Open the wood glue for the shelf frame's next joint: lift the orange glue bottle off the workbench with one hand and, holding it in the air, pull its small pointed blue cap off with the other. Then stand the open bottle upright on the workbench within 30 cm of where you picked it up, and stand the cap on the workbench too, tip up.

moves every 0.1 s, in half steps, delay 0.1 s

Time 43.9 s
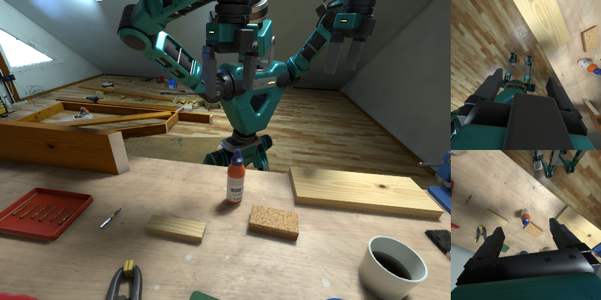C531 R500538371500600500581500559094e441509407 L576531406500600500419500441094e596497474

hold
R500506500 L500506500
R500518500e500518500 L500518500e500518500
R500534500e500536500 L500534500e500536500
R500546500e500546500 L500548500e503544501
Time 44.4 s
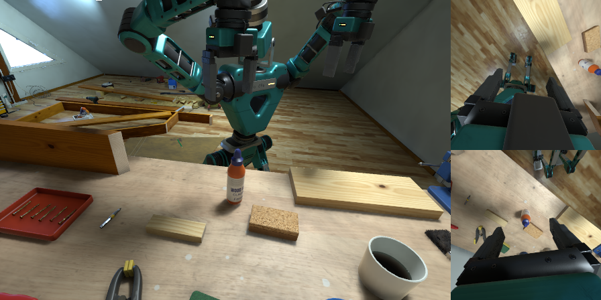C531 R500541371500600500581500559094e441511407 L576534406500600500419500441094e596498474

R500550500e497546499 L500550500e503542501
R500546500e497544499 L500546500e502542499
R500542500e500540500 L500540500e500540500
R500536500e503538501 L500534500e497540499
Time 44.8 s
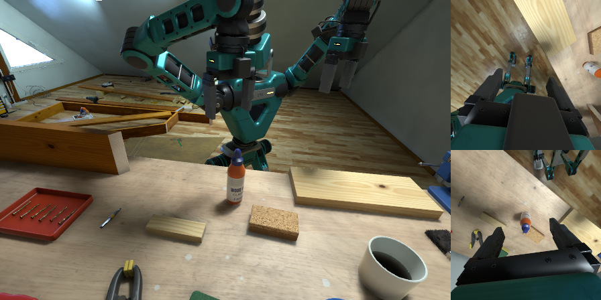C531 R500551371500600500581500559094e441521407 L576544406500600500419500441094e597508474

R500522500e505530502 L500522500e493534499
hold
hold
hold
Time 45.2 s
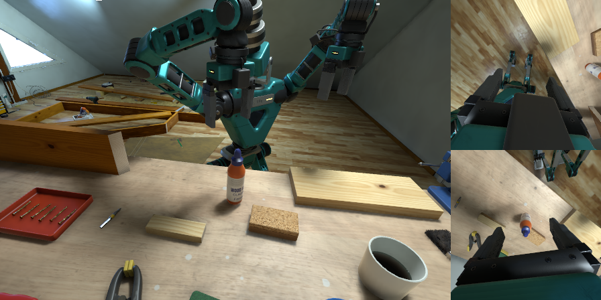C531 R500555371500600500581500559094e441527407 L576548406500600500419500441094e596514474

hold
hold
R496512502492498493478 L500500500500500500460
R494526501481496485500 L500500500500500500460
R490532503477496480500 L498500501500500500460
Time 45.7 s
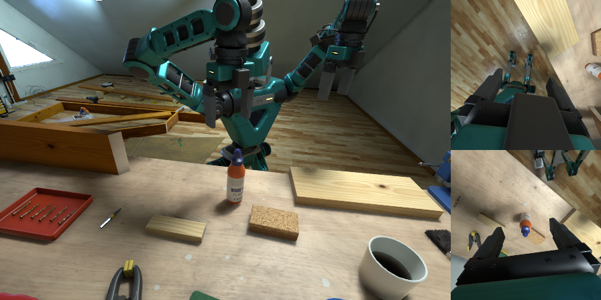C531 R500556371501600499581500559094e439528408 L576548406500600500419500441094e596514474

R491534504474494479500 L500500500500500500460
R491536504473494477500 L500500500500500500460
R490536503473494477500 L500500500500500500460
R493536504473494477500 L500502500500500500467
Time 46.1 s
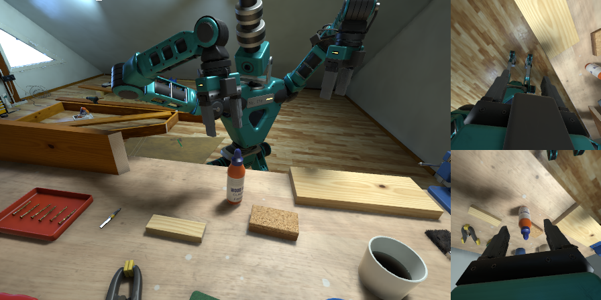C531 R498563372516597481578499562072e427546408 L576548406500600500419500441069e596514474

R494534505474494479500
R493532504474494479500
R500500500500500500500
hold
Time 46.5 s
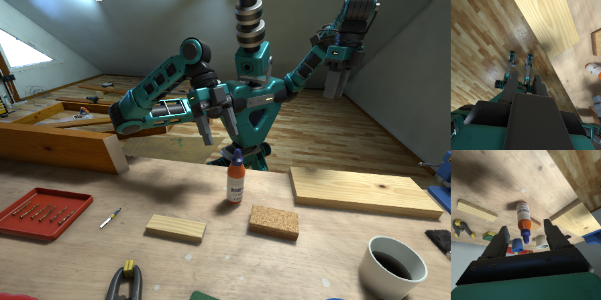C531 R496569373531589466576499566072e424568403 L576548406500600500419500441031e596514474

hold
hold
hold
hold
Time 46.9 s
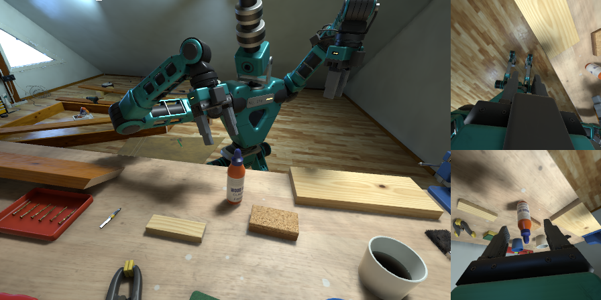C531 R496569373532588465575499566072e424568403 L576548406500600500419500441031e596514474

R500496500 L500496500
R500482500e500482500 L500482500e500482500
R500466500e500468500 L500466500e500464500
R500454500e500454500 L500454500e500456500
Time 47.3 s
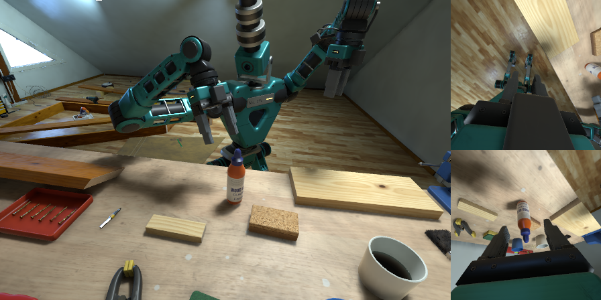C531 R496567373531588466575499566072e424566403 L576547406500600500419500441031e596513474

R500448500e499446503 L500448500e496458497
R500452500e499450503 L500452500e497458499
R500458500e500458500 L500458500e500458500
R500458500e500460500 L500460500e500458500
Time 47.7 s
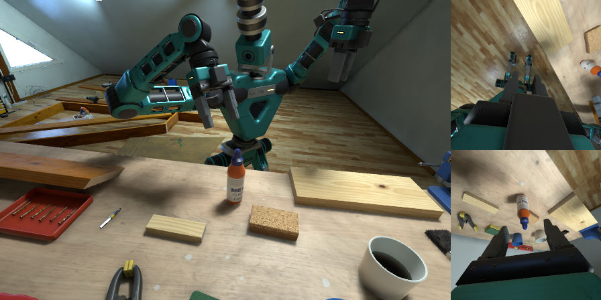C531 R496557373531588466575499566072e423555404 L576536406500600500419500441031e595503474

R500464500e501466497 L500464500e503460501
R500478500e502482495 L500478500e506464504
hold
hold
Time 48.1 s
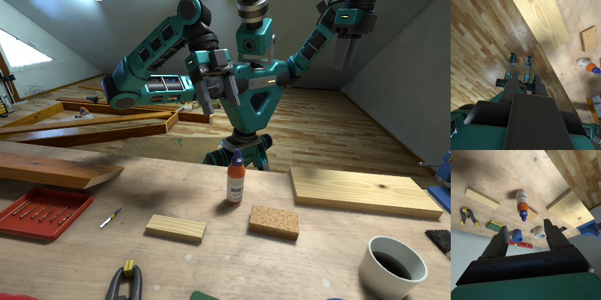C531 R496549373531588466575499566072e424548403 L576528406500600500419500441031e596494474

hold
hold
hold
hold
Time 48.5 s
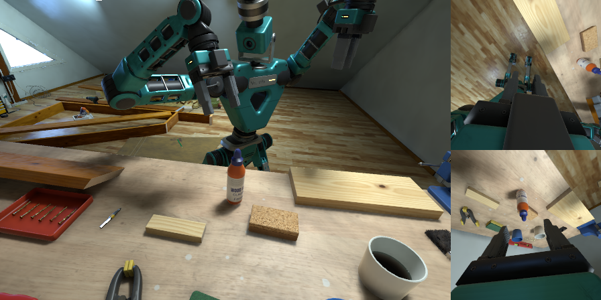C531 R496549373531588466575499566072e424548403 L576529406500600500419500441031e596494474

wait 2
Re495492504
hold
Re492488511
Re488484517
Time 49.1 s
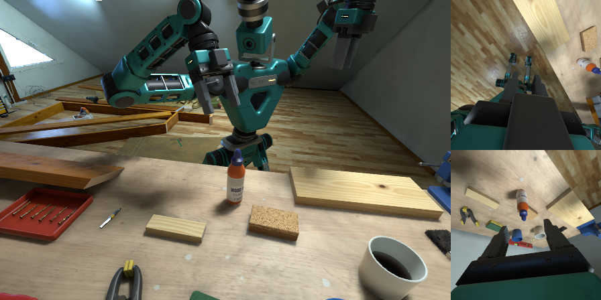C531 R496549373531588466575499566072e423547404 L576528406500600500419500441031e596494474

Re485476525
Re484466532
Re483456542
Re483450548
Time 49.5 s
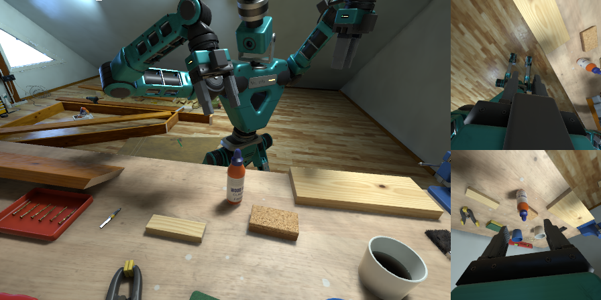C531 R496549373531589466575499566072e420542409 L576528406500600500419500441031e596494474

Re489446550
R487498495503504501484e492456544
R463498484506514504500e495474531
R443496474512522505500
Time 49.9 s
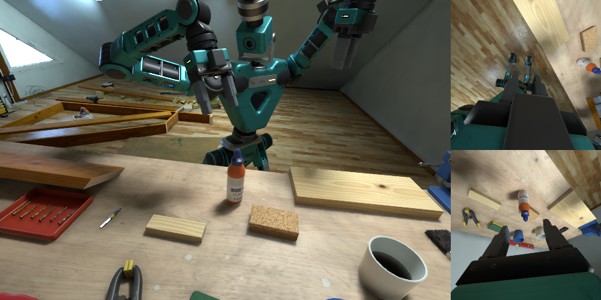C531 R494549372530589466577499564065e417531419 L576528406500600500419500441031e596494474

R431496472514528506500
R425494470512530507500
R423494471513530509500
R425494470513530509500
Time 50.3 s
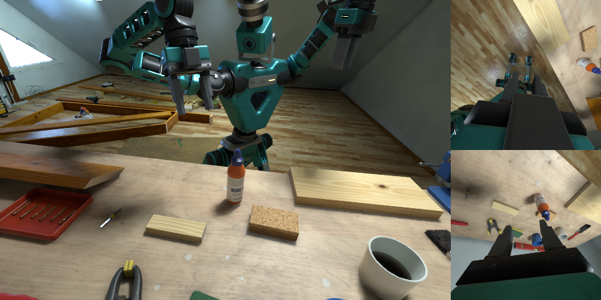C531 R479548366519594470589497546056e417529423 L576528406500600500419500441031e596494474

R425496470515530508500
R429496472513528509500e511466513
R437494475511526508500e512462512
R455496482507520505500e511476504
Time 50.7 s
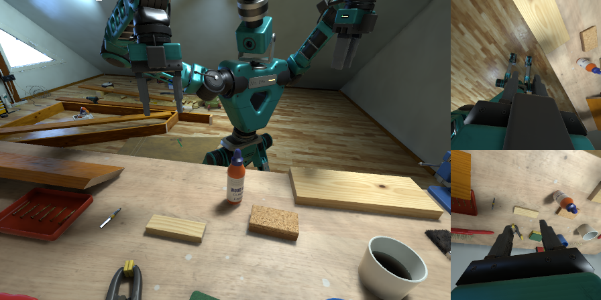C531 R463547359507597478597499525056e418523425 L576528406500600500419500441031e596494474

R480498492
hold
hold
R500500500500500500500
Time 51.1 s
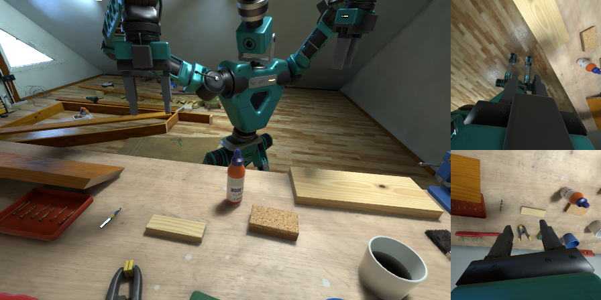C531 R459547358504598480598500519056e419520426 L576528406500600500419500441031e596494474

hold
R499502498502502499500
R499504498503508501500
R496506497503514501500
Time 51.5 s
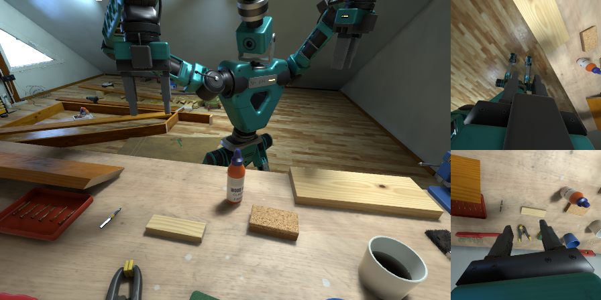C531 R459547357504598480598500518056e419520426 L576528406500600500419500441031e596494474

R495508498503518501500
R492510497505524502500
R489514496506530504500
R488516495506534504500e506494490
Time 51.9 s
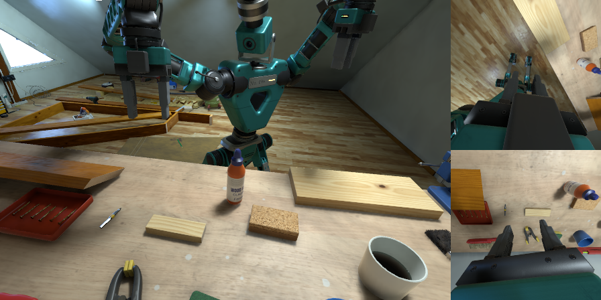C531 R457549357500598483600500505056e421519425 L576528406500600500419500441031e596494474

R487516495506538504500e507496488
R484518494506544504500e510492488
R484520494507550505500e513486489
R482522495506554508500e514484489
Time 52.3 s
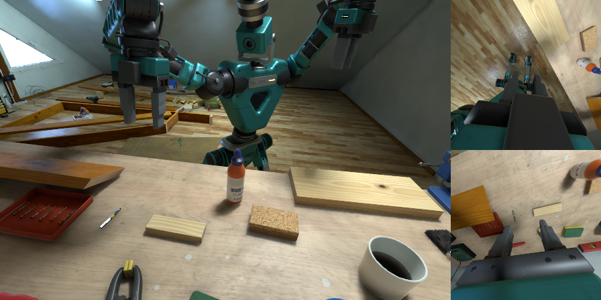C531 R454553355492599490595504470056e422517423 L576528406500600500419500441031e596494474

R480522496505556511500e515486486
R478522495503560512500e517486485
R476522496501564515500e517486485
R474524497500566518500e518486482
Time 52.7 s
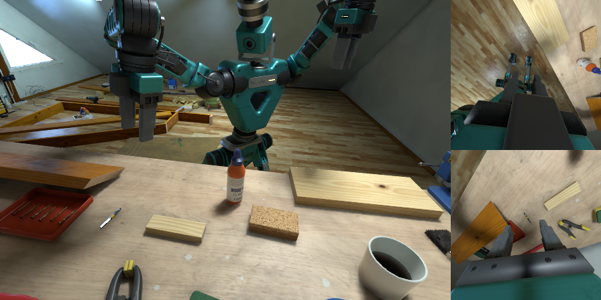C531 R449558354481598499572513432056e426514420 L576528406500600500419500441031e596494474

R474524497496568520500e522486481
R472524498494570523500e523486480
R472522498493572526500e524488477
R470520499489572528500e526488476
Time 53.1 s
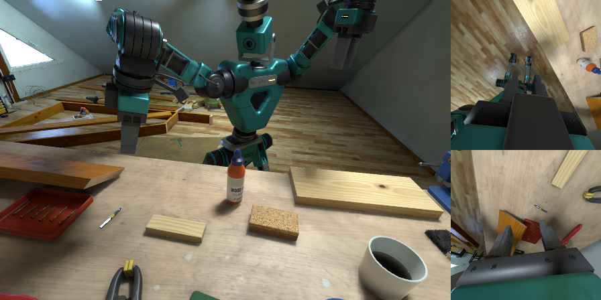C531 R444562354469595508533519407056e430511416 L576529406500600500419500441031e596494474

R470520499486570531500e526490476 L500500500
R471518501484570535500e527492473
R471516501480568536500e527494473
R471516501479566539500e529496473
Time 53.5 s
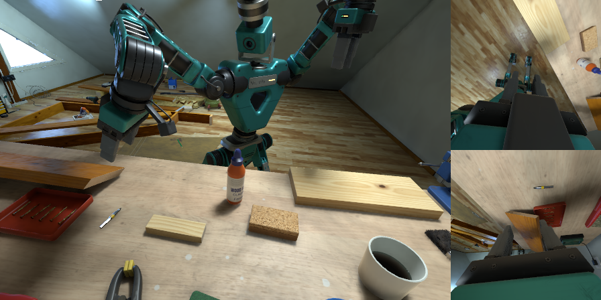C531 R437567354454586521469507405056e436508411 L576528406500600500419500441031e596494474

R471514501475564541500e529496473
R473512500472562543500e529498473
R474510502470558544500e529500473
R474510502471554545500e529504473
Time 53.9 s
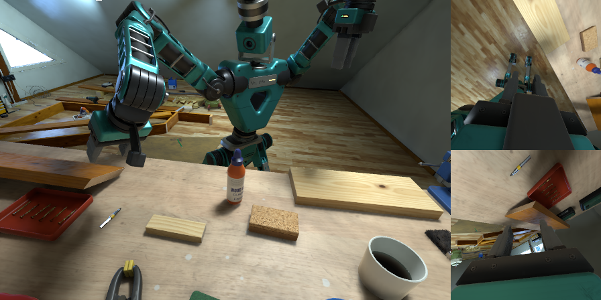C531 R432570354443576530434479428056e443508405 L576528406500600500419500441031e596494474

R476506501469550546500e529504473
R478506500469546546500e527506473
R479506499466542545500e525508474
R481504498466536545500
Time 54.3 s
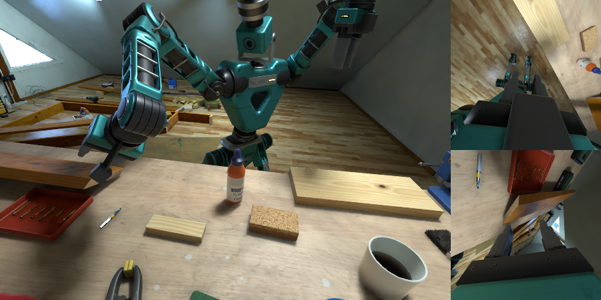C531 R426572354431560540428437470056e449509399 L576528406500600500419500441031e596494474

R482502500468532544500
R484502499469530542500
R486504498468526540500
R488502497469522537500
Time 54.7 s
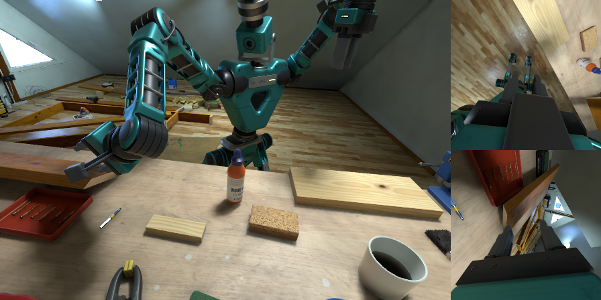C531 R422573354423546544450414504056e455511394 L576528406500600500419500441031e596494474

R488500499472518534500
R490500498476516532500e511514486
R492500497476512529500
R493502499479510526500
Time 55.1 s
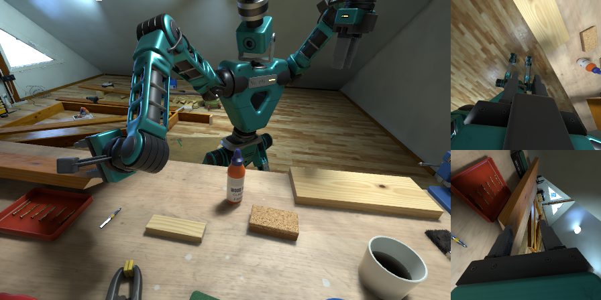C531 R419573353419536546475407528056e459513390 L576528406500600500419500441031e596494474

R494500501484508521500
R495500498486508518500
R496500497487506515500
R499500498492502511500
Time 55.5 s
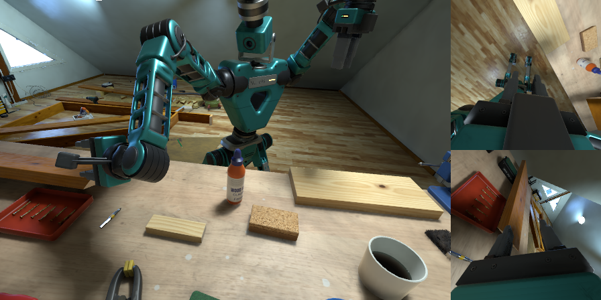C531 R418573353417529548492409541056e461515388 L576528406500600500419500441031e596494474

R498500501495502507500
hold
R500500500500500500500
hold
hold
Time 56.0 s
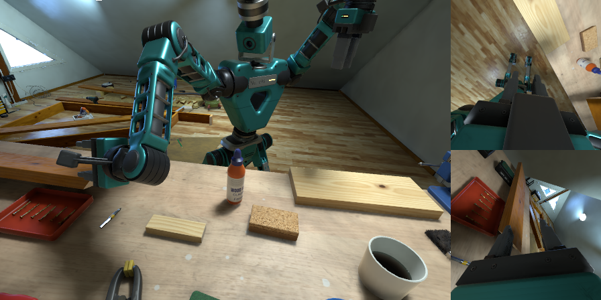C531 R418573353416527548497410544056e462516387 L576528406500600500419500441031e596494474

R502504499500500500492
R508520498
R514540497
R518554496501500502500
R515558495
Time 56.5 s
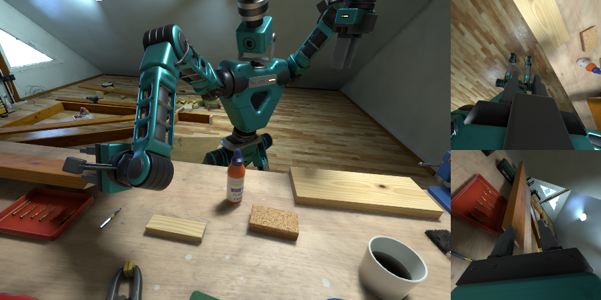C531 R420577352416527548497410544048e463518385 L576528406500600500419500441031e596494474

R510552497
R504540498
R500522500
hold
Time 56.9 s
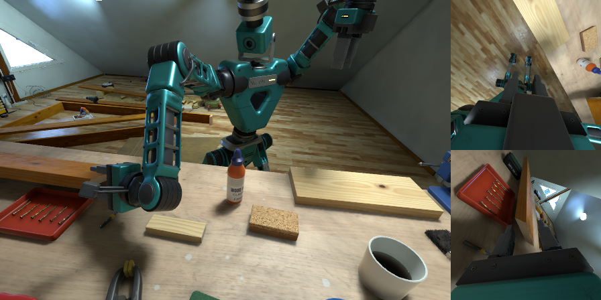C531 R422588352416526548498410544048e466526381 L576528406500600500419500441031e596494474

hold
hold
R483506511
R466512521500498500500
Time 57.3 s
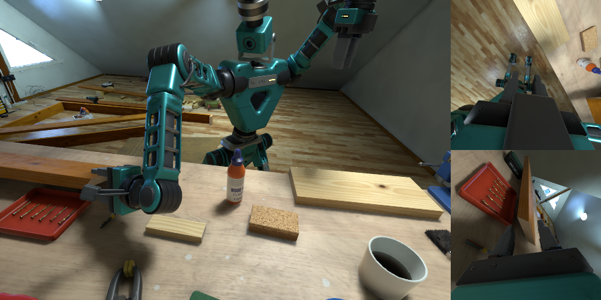C531 R422589352416526547497410544048e466526381 L576528406500600500419500441031e596494474

R455514526
R451514526
R451514526
R457512526
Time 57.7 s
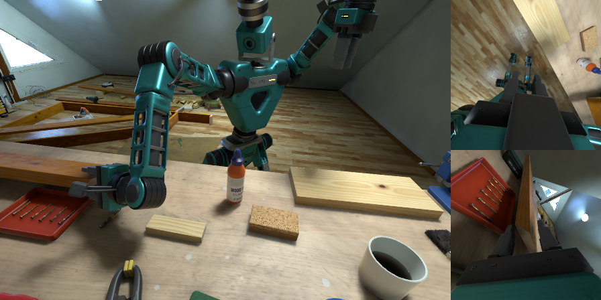C531 R411592358416526547497410544048e460525383 L576528406500600500419500441031e596494474

R466510521
R474508515
R486504507
hold
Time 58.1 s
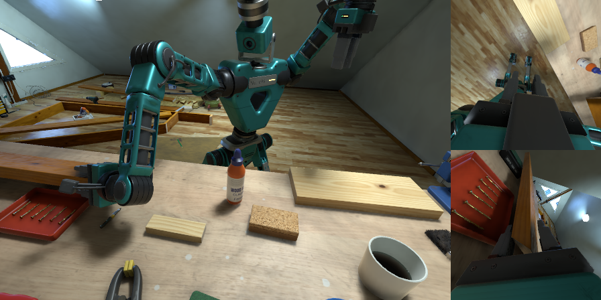C531 R404594362416526547497410544048e455525385 L576528406500600500419500441031e596494474

hold
R500500500501500502460
R500500500501500502460
R500500500500500500460
R500500500500500500460
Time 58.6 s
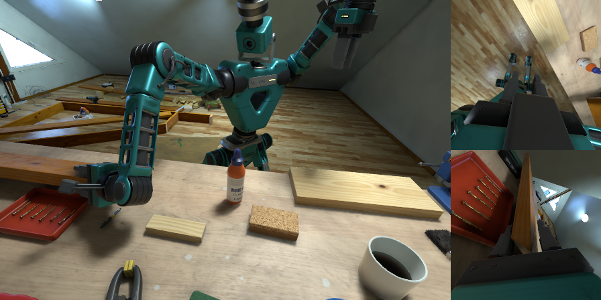C531 R404594362415525547498410544043e455526385 L576528406500600500419500441031e596494474

R500496500500500500463
hold
hold
hold
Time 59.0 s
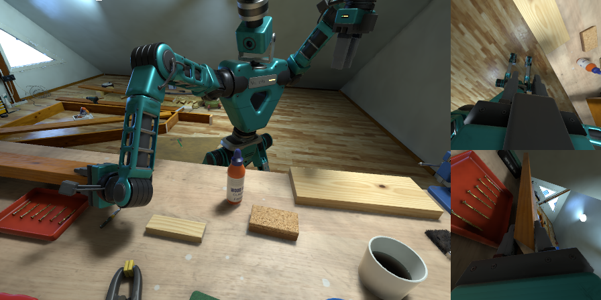C531 R404594362416524548499410543035e456526384 L576528406500600500419500441031e596494474

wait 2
R499494503491498500500
R501486506483498502500
R502480513477500502500
R502478517475500503500
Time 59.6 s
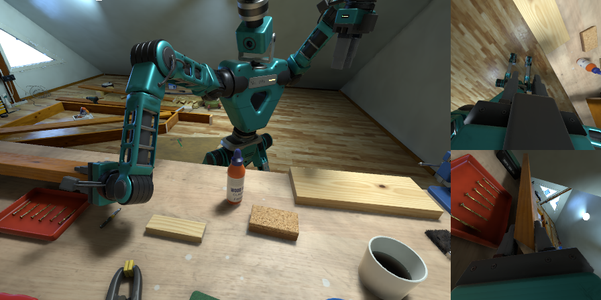C531 R404594362415525547500411546035e455524386 L576528406500600500419500441031e596494474

R503478519474500506500
R503476521472502507500
R502476523470502508500
R503474525469504509500e484462537
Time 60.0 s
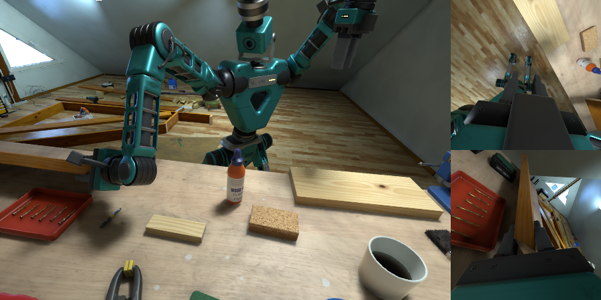C531 R405589366414530541504424565035e455515391 L576528406500600500419500441031e596494474

R504476527469504509500e472468543
R505478529470502506500e479468539
R505480529470502508500e481470538
R505482529470504508500e475478539
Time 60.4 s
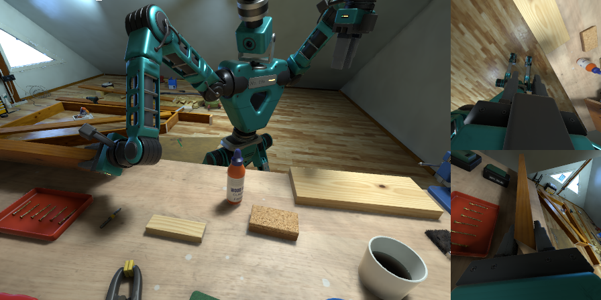C531 R406584372413535536510442581035e451508399 L576528406500600500419500441031e596494474

R506488530470504506500e470484544
R507490532468502507500e469484546
R507490532470500506500e469488546
R505492529471500505500e470492544
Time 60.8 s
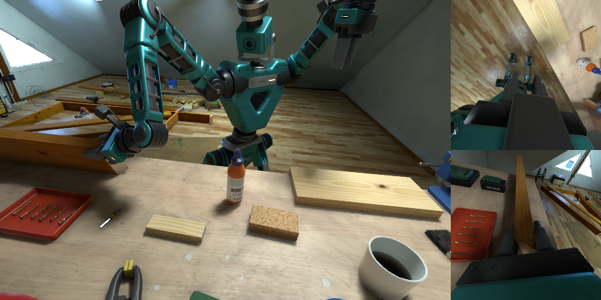C531 R407582379412538528514464592034e444503408 L576528406500600500419500441031e596494474

R504496527471502505500e480492536
R503496525473502504500e481494534
R504498522479500502500e479498530
R503500521483500502500e483500524
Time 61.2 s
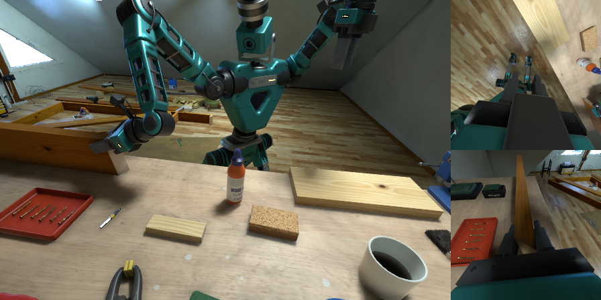C531 R408581385410540519515487598034e439502417 L576528406500600500419500441031e596494474

R503500514487500502500
R503498510489500501500
R501498506494500501500
R502500504497500499500
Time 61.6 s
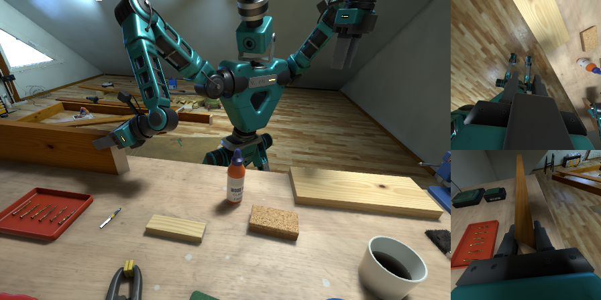C531 R408581388410541515515499599034e437501421 L576528406500600500419500441031e596494474

R501498502
R501498502
hold
hold
R500500500500500500522
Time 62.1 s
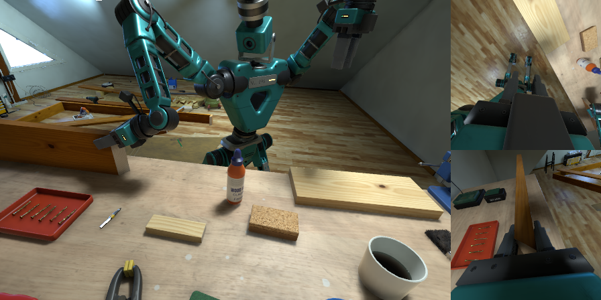C531 R408581389410541514515500599034e437501421 L576528406500600500419500441031e596494474

hold
hold
hold
hold
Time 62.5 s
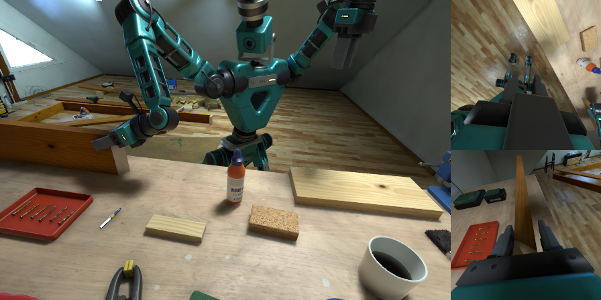C531 R408581389410540514515500599055e437501421 L576528406500600500419500441031e596494474

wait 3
R503500501
R519492497
R537482493
R556474491
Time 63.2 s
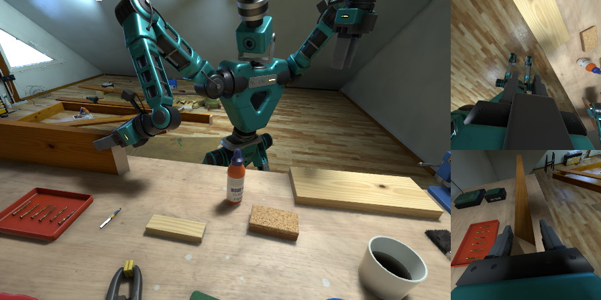C531 R411580388410541514515500599056e437501421 L576528406500600500419500441031e596494474

R566470490
R564472489
R556476491
R533486495
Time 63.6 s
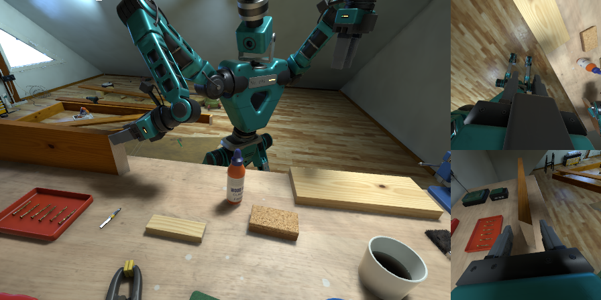C531 R425574386410541514515500599056e439500419 L576528406500600500419500441031e596494474

hold
hold
hold
R518486491503494492476 L485514492492510502540
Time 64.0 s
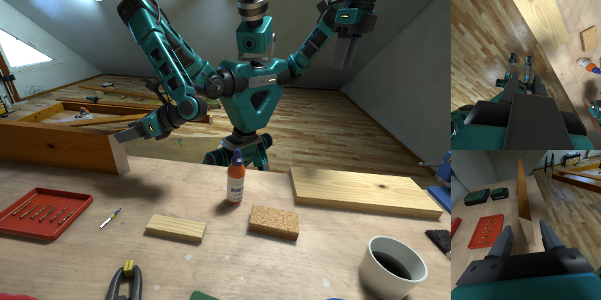C531 R427573386410541514515500599056e440500417 L576528406500600500419500441031e596494474

R537472484505488482500 L467530483483520502500
R550464480505486478500 L456538479479524502500e520506504
R557462476506484477500 L451540477476526501500e522510500
R563460474507482474500 L449544474476528501500e520508499
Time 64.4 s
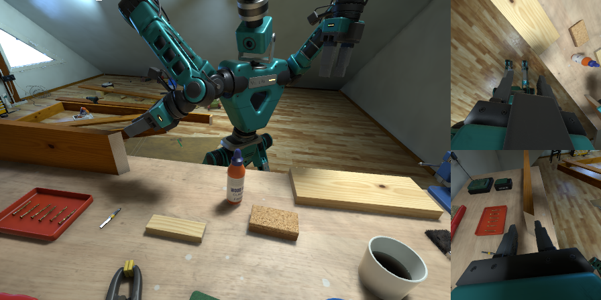C531 R435568383414550509508496600037e439499421 L570534403499599490413494452051e599494475

R567462474507482474500 L449542474475528503500e515506499
R572466474507482474500 L450540475475528503500e513506498
R574468473509484473500 L453540476475528503500e510508497
R568474476509484473500 L453540476475530503500
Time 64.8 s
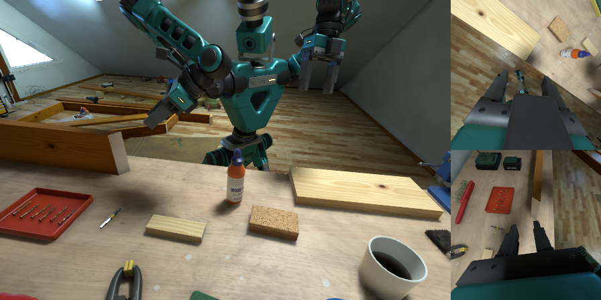C531 R452558377426567500491489599032e439498423 L558544397493595470404485476071e602496475

R561480479507482472500 L453538476474528502500
R556484482507482472500 L455534477476528501500
R554488483507482474500 L458534478477528502500
R556490482507482474500 L460534477475528503500
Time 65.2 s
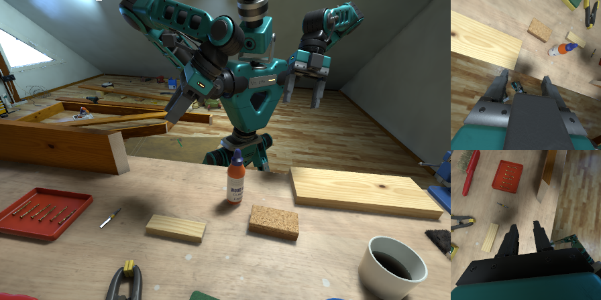C531 R465554372442581496475487596032e440499420 L547552392484588455402482501071e604498473

R557490484507482472500 L460534477475528503500e503512488
R557490484507482472500 L458534478474528502500
R560492482507482472500 L455536475474528502500
R565494482507484474500 L451544468477528502500
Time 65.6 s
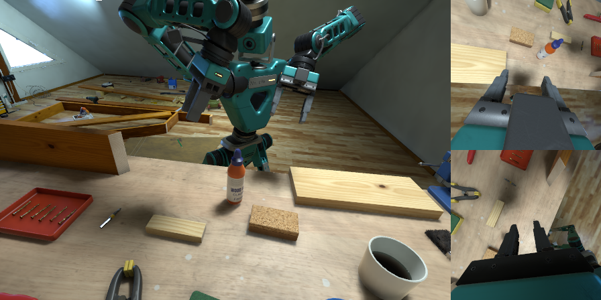C531 R478552369460592494459488591032e441500417 L538560386471578444405483526071e604501470

R567494483507484474500 L446550466477528502500
R567494483507482472500 L445550465474528502500e469522464
R565492484507482472500 L448548466474528502500e464520467
R563492483507482474500 L452546466474528502500e471532463
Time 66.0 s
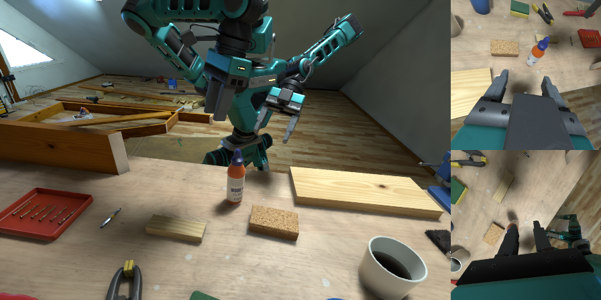C531 R493550365480598496446493584032e444501412 L526571379458566438413489548071e600507462

R561494484506484475500 L457544467477528502500e489552459
R554494487505486478500 L464538471479524502500e507568459
R542494491505488482500 L470528475480520501500e513568467
R524496495 L484516486489512501500
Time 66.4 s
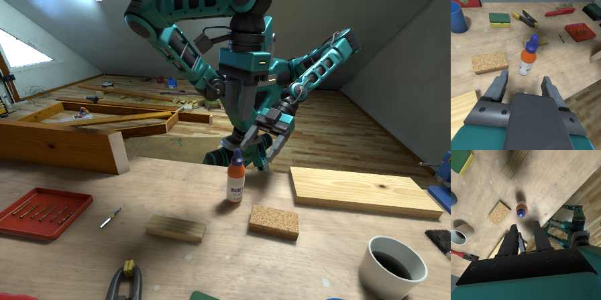C531 R505548362497600499436499577032e448502407 L517580372444555438425498566071e597518453

R508500498501498497500
hold
hold
R499500498 L488512484e493526486
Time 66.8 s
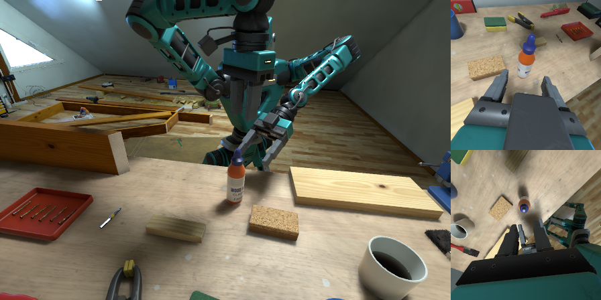C531 R507548362500600500434500575032e449502406 L516581371442553438427500569071e598523451

L473524468e481546474
L463534460e469560468
L463534456498498501500e467570469
L465532459e468570476
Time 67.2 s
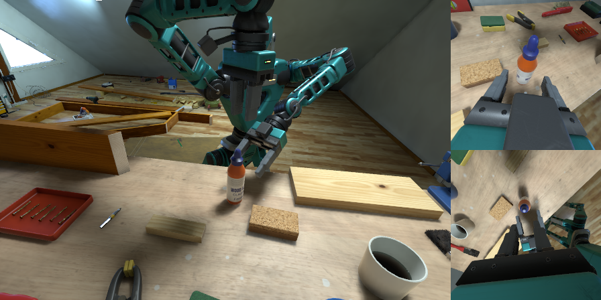C531 R507548361500600500434500575032e449502405 L511586366442553438427500568071e594531446

L469528464e469564482
L477524471e476558487
L485516478e481552489
L492508488e491532495
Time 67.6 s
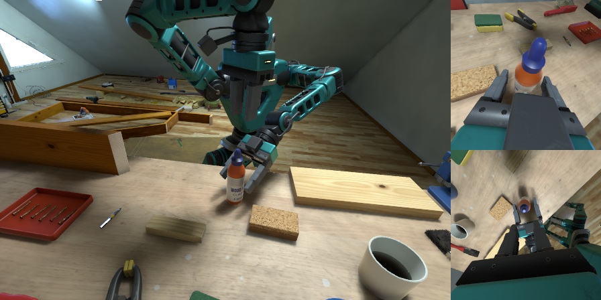C531 R507548361500600500434500575032e449502406 L504593357442553438427500568071e588546442

hold
hold
L500500500
L500500500500500500470
hold
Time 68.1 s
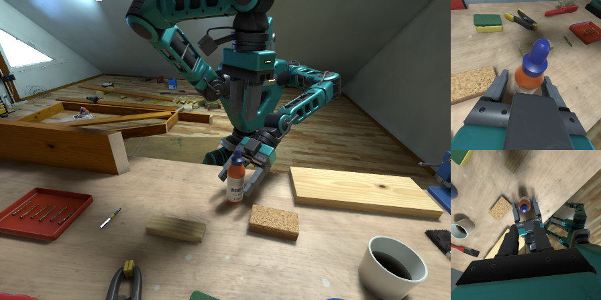C531 R507548361500600500434500575032e449503406 L503593356442553438427500568071e587550441

L500500500
hold
hold
hold
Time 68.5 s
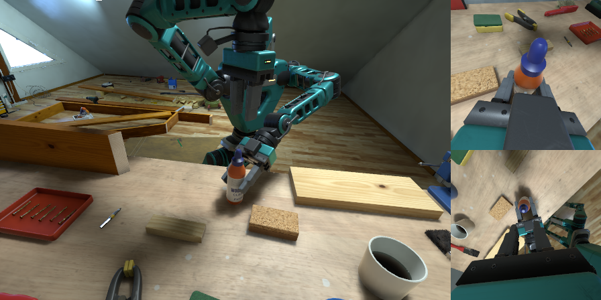C531 R507548361500600500434500575032e449502406 L503593356442553438427500568047e586550441

L500498500
L500484500500500500491
R500502500 L500466500
L504452503
L505448506
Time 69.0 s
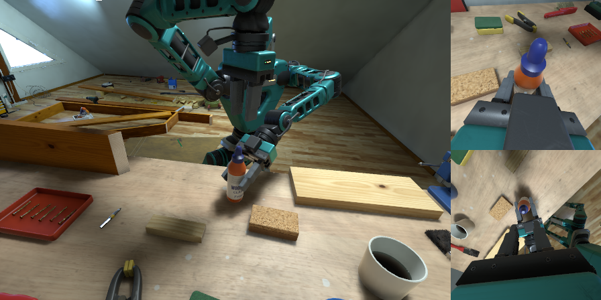C531 R507548361500600500434500575032e449503406 L503590356442553438427500568047e587548441

R500502500 L508454512
L511466517e520468508
L508482512
hold
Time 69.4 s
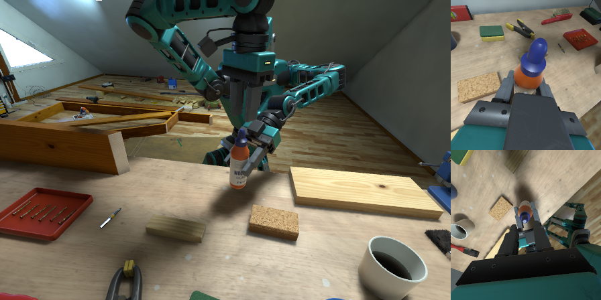C531 R507549361500600500434500575032e449503405 L505580359442553438427500568047e590542443

R500502500 L500500500
hold
R501504502
R501522502
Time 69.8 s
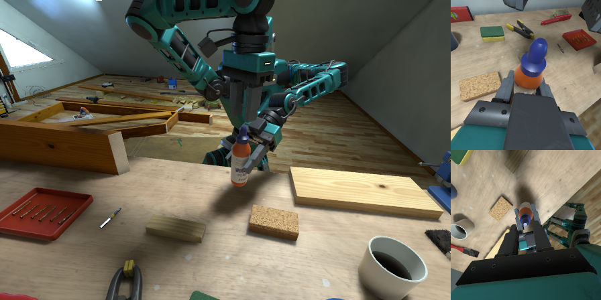C531 R507549361500600500434500575032e449503405 L505580359442553438427500568047e591541443

R501542502
R501546502
R501536502
R500518500
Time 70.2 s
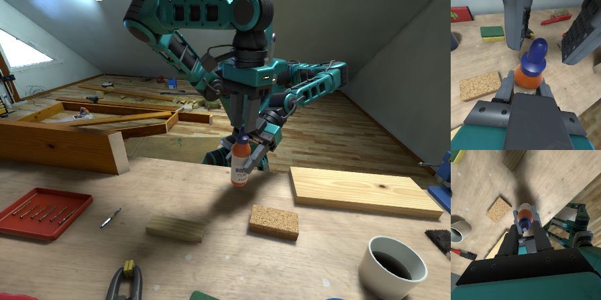C531 R508556362500600500434500575032e448504404 L505580359442553438427500568047e591541443

R500506500
hold
hold
R500500500498502501480
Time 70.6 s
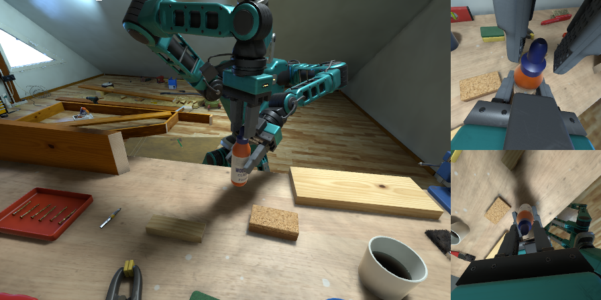C531 R508559362500600500434500575032e447505404 L505580359442553438427500568047e591541443

hold
R500498500500500500500
hold
hold
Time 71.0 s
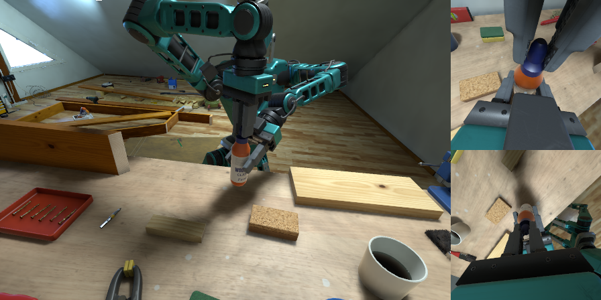C531 R508559362500600500435500576018e447505404 L505580359442553438427501568047e591541443

hold
R501500502500500500492
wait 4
R498492501
R498486501
R499478503 L502502499503500501500
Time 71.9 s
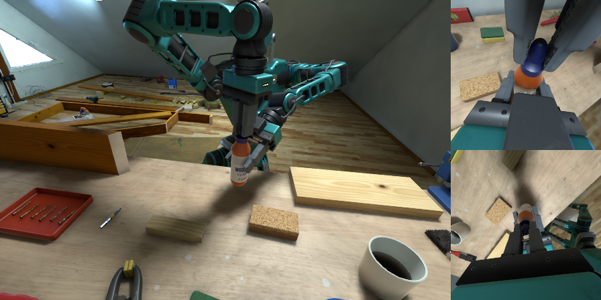C531 R508558362500600500435500576017e447505404 L505579359442552437427501568047e591541443

R501474502 L500500500
R500474500
R500474500
R500482500
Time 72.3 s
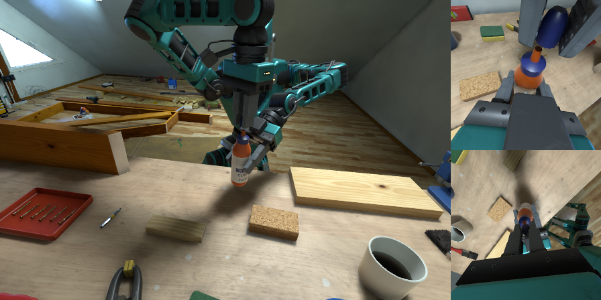C531 R508553362500600500435500576017e448503405 L505580359442553438427500568047e591541443

hold
hold
hold
R477512498 L495508494
R451522495e455534500 L490516489
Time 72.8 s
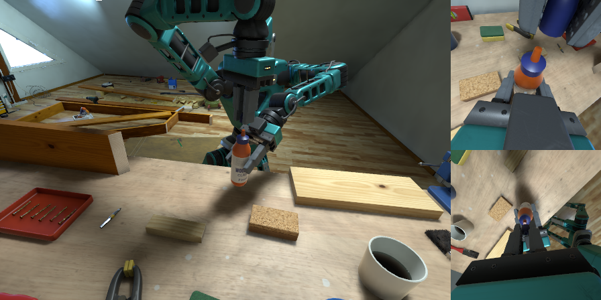C531 R508551362500600500435500576017e449502406 L505580359442553438427500568047e591541443

R432530493 L489524487
R425536492 L495526489
R423544493 L497528495
R423552493 L496528497
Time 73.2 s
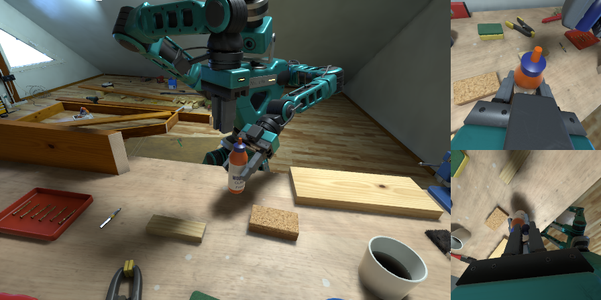C531 R494557360501600500435501576017e437512406 L503585357442553438427500568047e588546442

R430564494 L499524498
R442574495 L500522500
R456582497 L501518502
R472588498 L500514500
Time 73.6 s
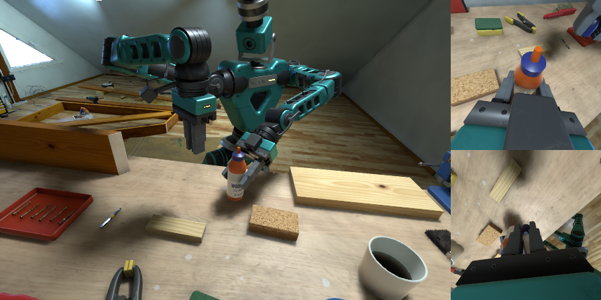C531 R479571359501600500435501576017e425529408 L503590356442553438427500568047e587549441

R485590501500500500500 L500512500
R494586501 L500510500
R497574499
R500560500
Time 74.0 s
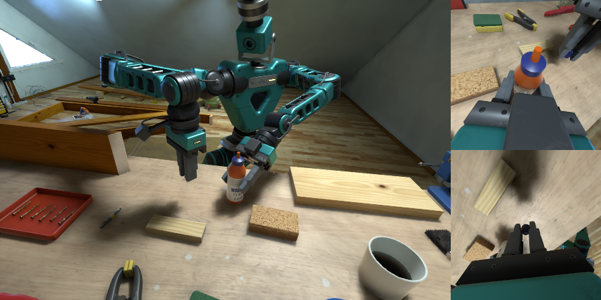C531 R475591359501600500435501576017e421536409 L503593356442553438427500568047e587551441

R500534500500500500500
hold
hold
hold
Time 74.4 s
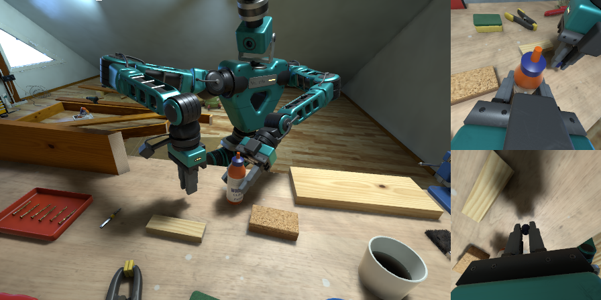C531 R475599359500600500435500576017e422537409 L503593356442553438427500568047e587551441

hold
R500500500 L500502500500500500525
hold
hold
hold
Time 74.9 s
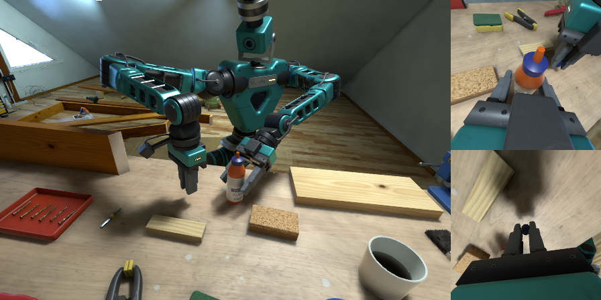C531 R475599359500600500435500576017e422537409 L503594356442553438427500568062e587551441

hold
hold
R500502500 L502498504
R500516500 L514488515e517474503
R500532500 L527476527
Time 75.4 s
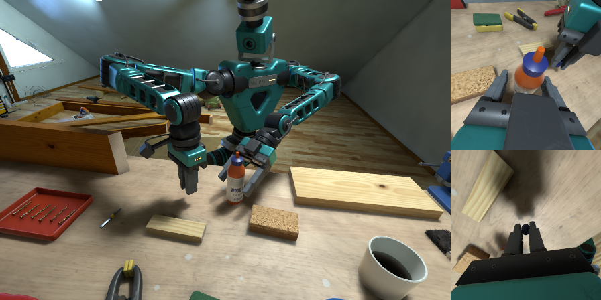C531 R475599359500600500435500576017e422537409 L503594357442553438427500568072e587551441

R498536501 L538464537
R498532501500498500500 L544460545
R500524500 L548456552
R500518500 L549454554
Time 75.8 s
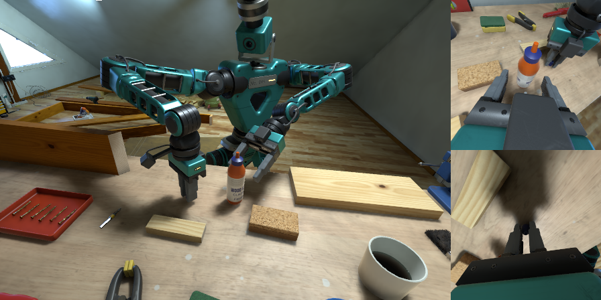C531 R475606359501600500434500575017e422538408 L511587364442553438427500568072e598542445

R500510500 L545460547e553462532
L536466538
L520482523
L506494508
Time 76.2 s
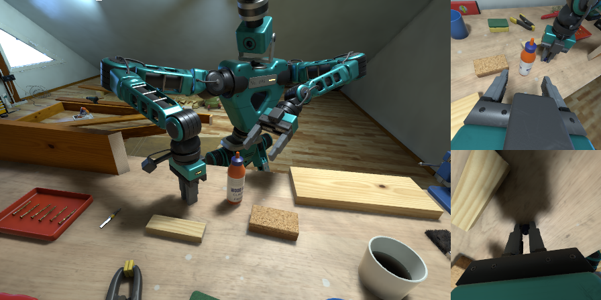C531 R475608359500600500434500575017e422539408 L520578375442553438427500568072e610534452

hold
hold
R500502500500500500519
hold
hold
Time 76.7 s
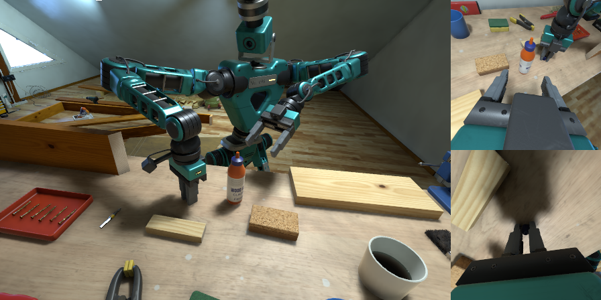C531 R475608359500600500434500575017e422539408 L521577376442553438427500568072e611533453

hold
hold
hold
R500496500
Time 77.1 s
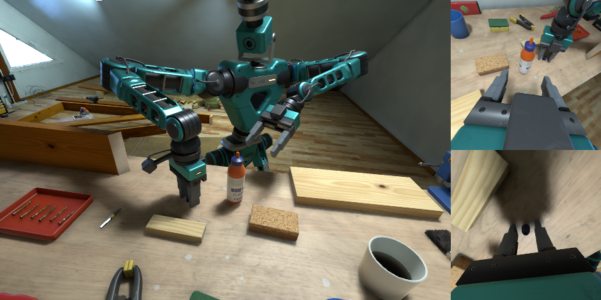C531 R475609359500600500434500575036e422539408 L521577376442553438427500568072e611533453

R500476500
R499450498
R500428500
R500418500
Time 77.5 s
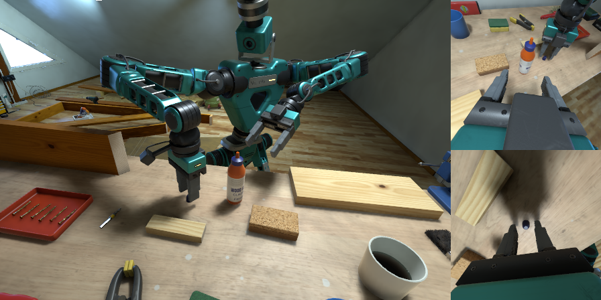C531 R475601358500600500434500575036e422537408 L521577376442553438427500568072e611533453

R500422500
R500432500
R500460500
hold
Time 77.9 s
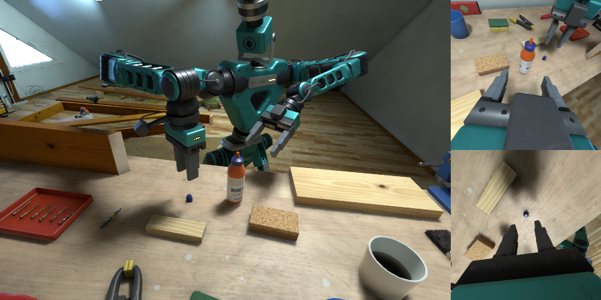C531 R475585359501600500434501575036e422535409 L521577376442553438427500568072e611534453

hold
hold
hold
hold
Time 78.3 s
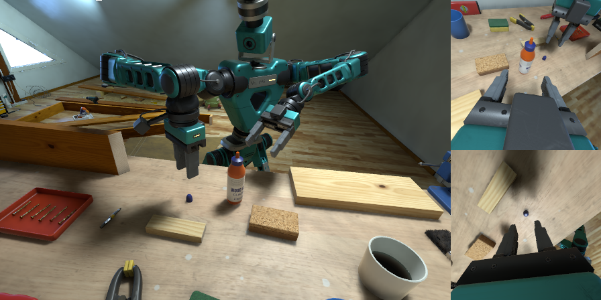C531 R475585358500600500434500575036e422535409 L521577376442553438427500568072e611534453

hold
hold
hold
hold
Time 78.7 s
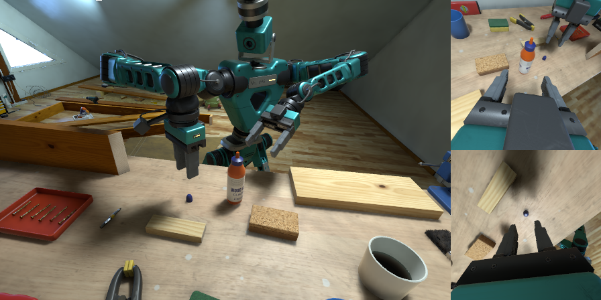C531 R475585358500600500434500575036e422535409 L521577376442553438427500568072e611533453

hold
hold
hold
hold
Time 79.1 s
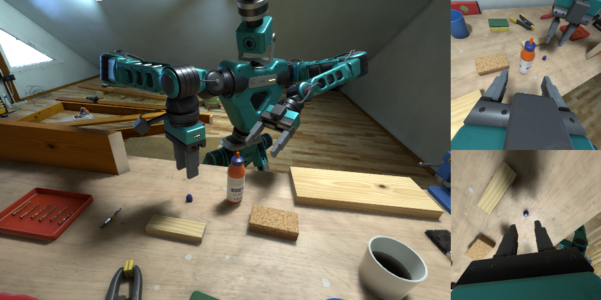C531 R475585358500600500434500575036e422535409 L521577376442553438427500568072e611533453

done
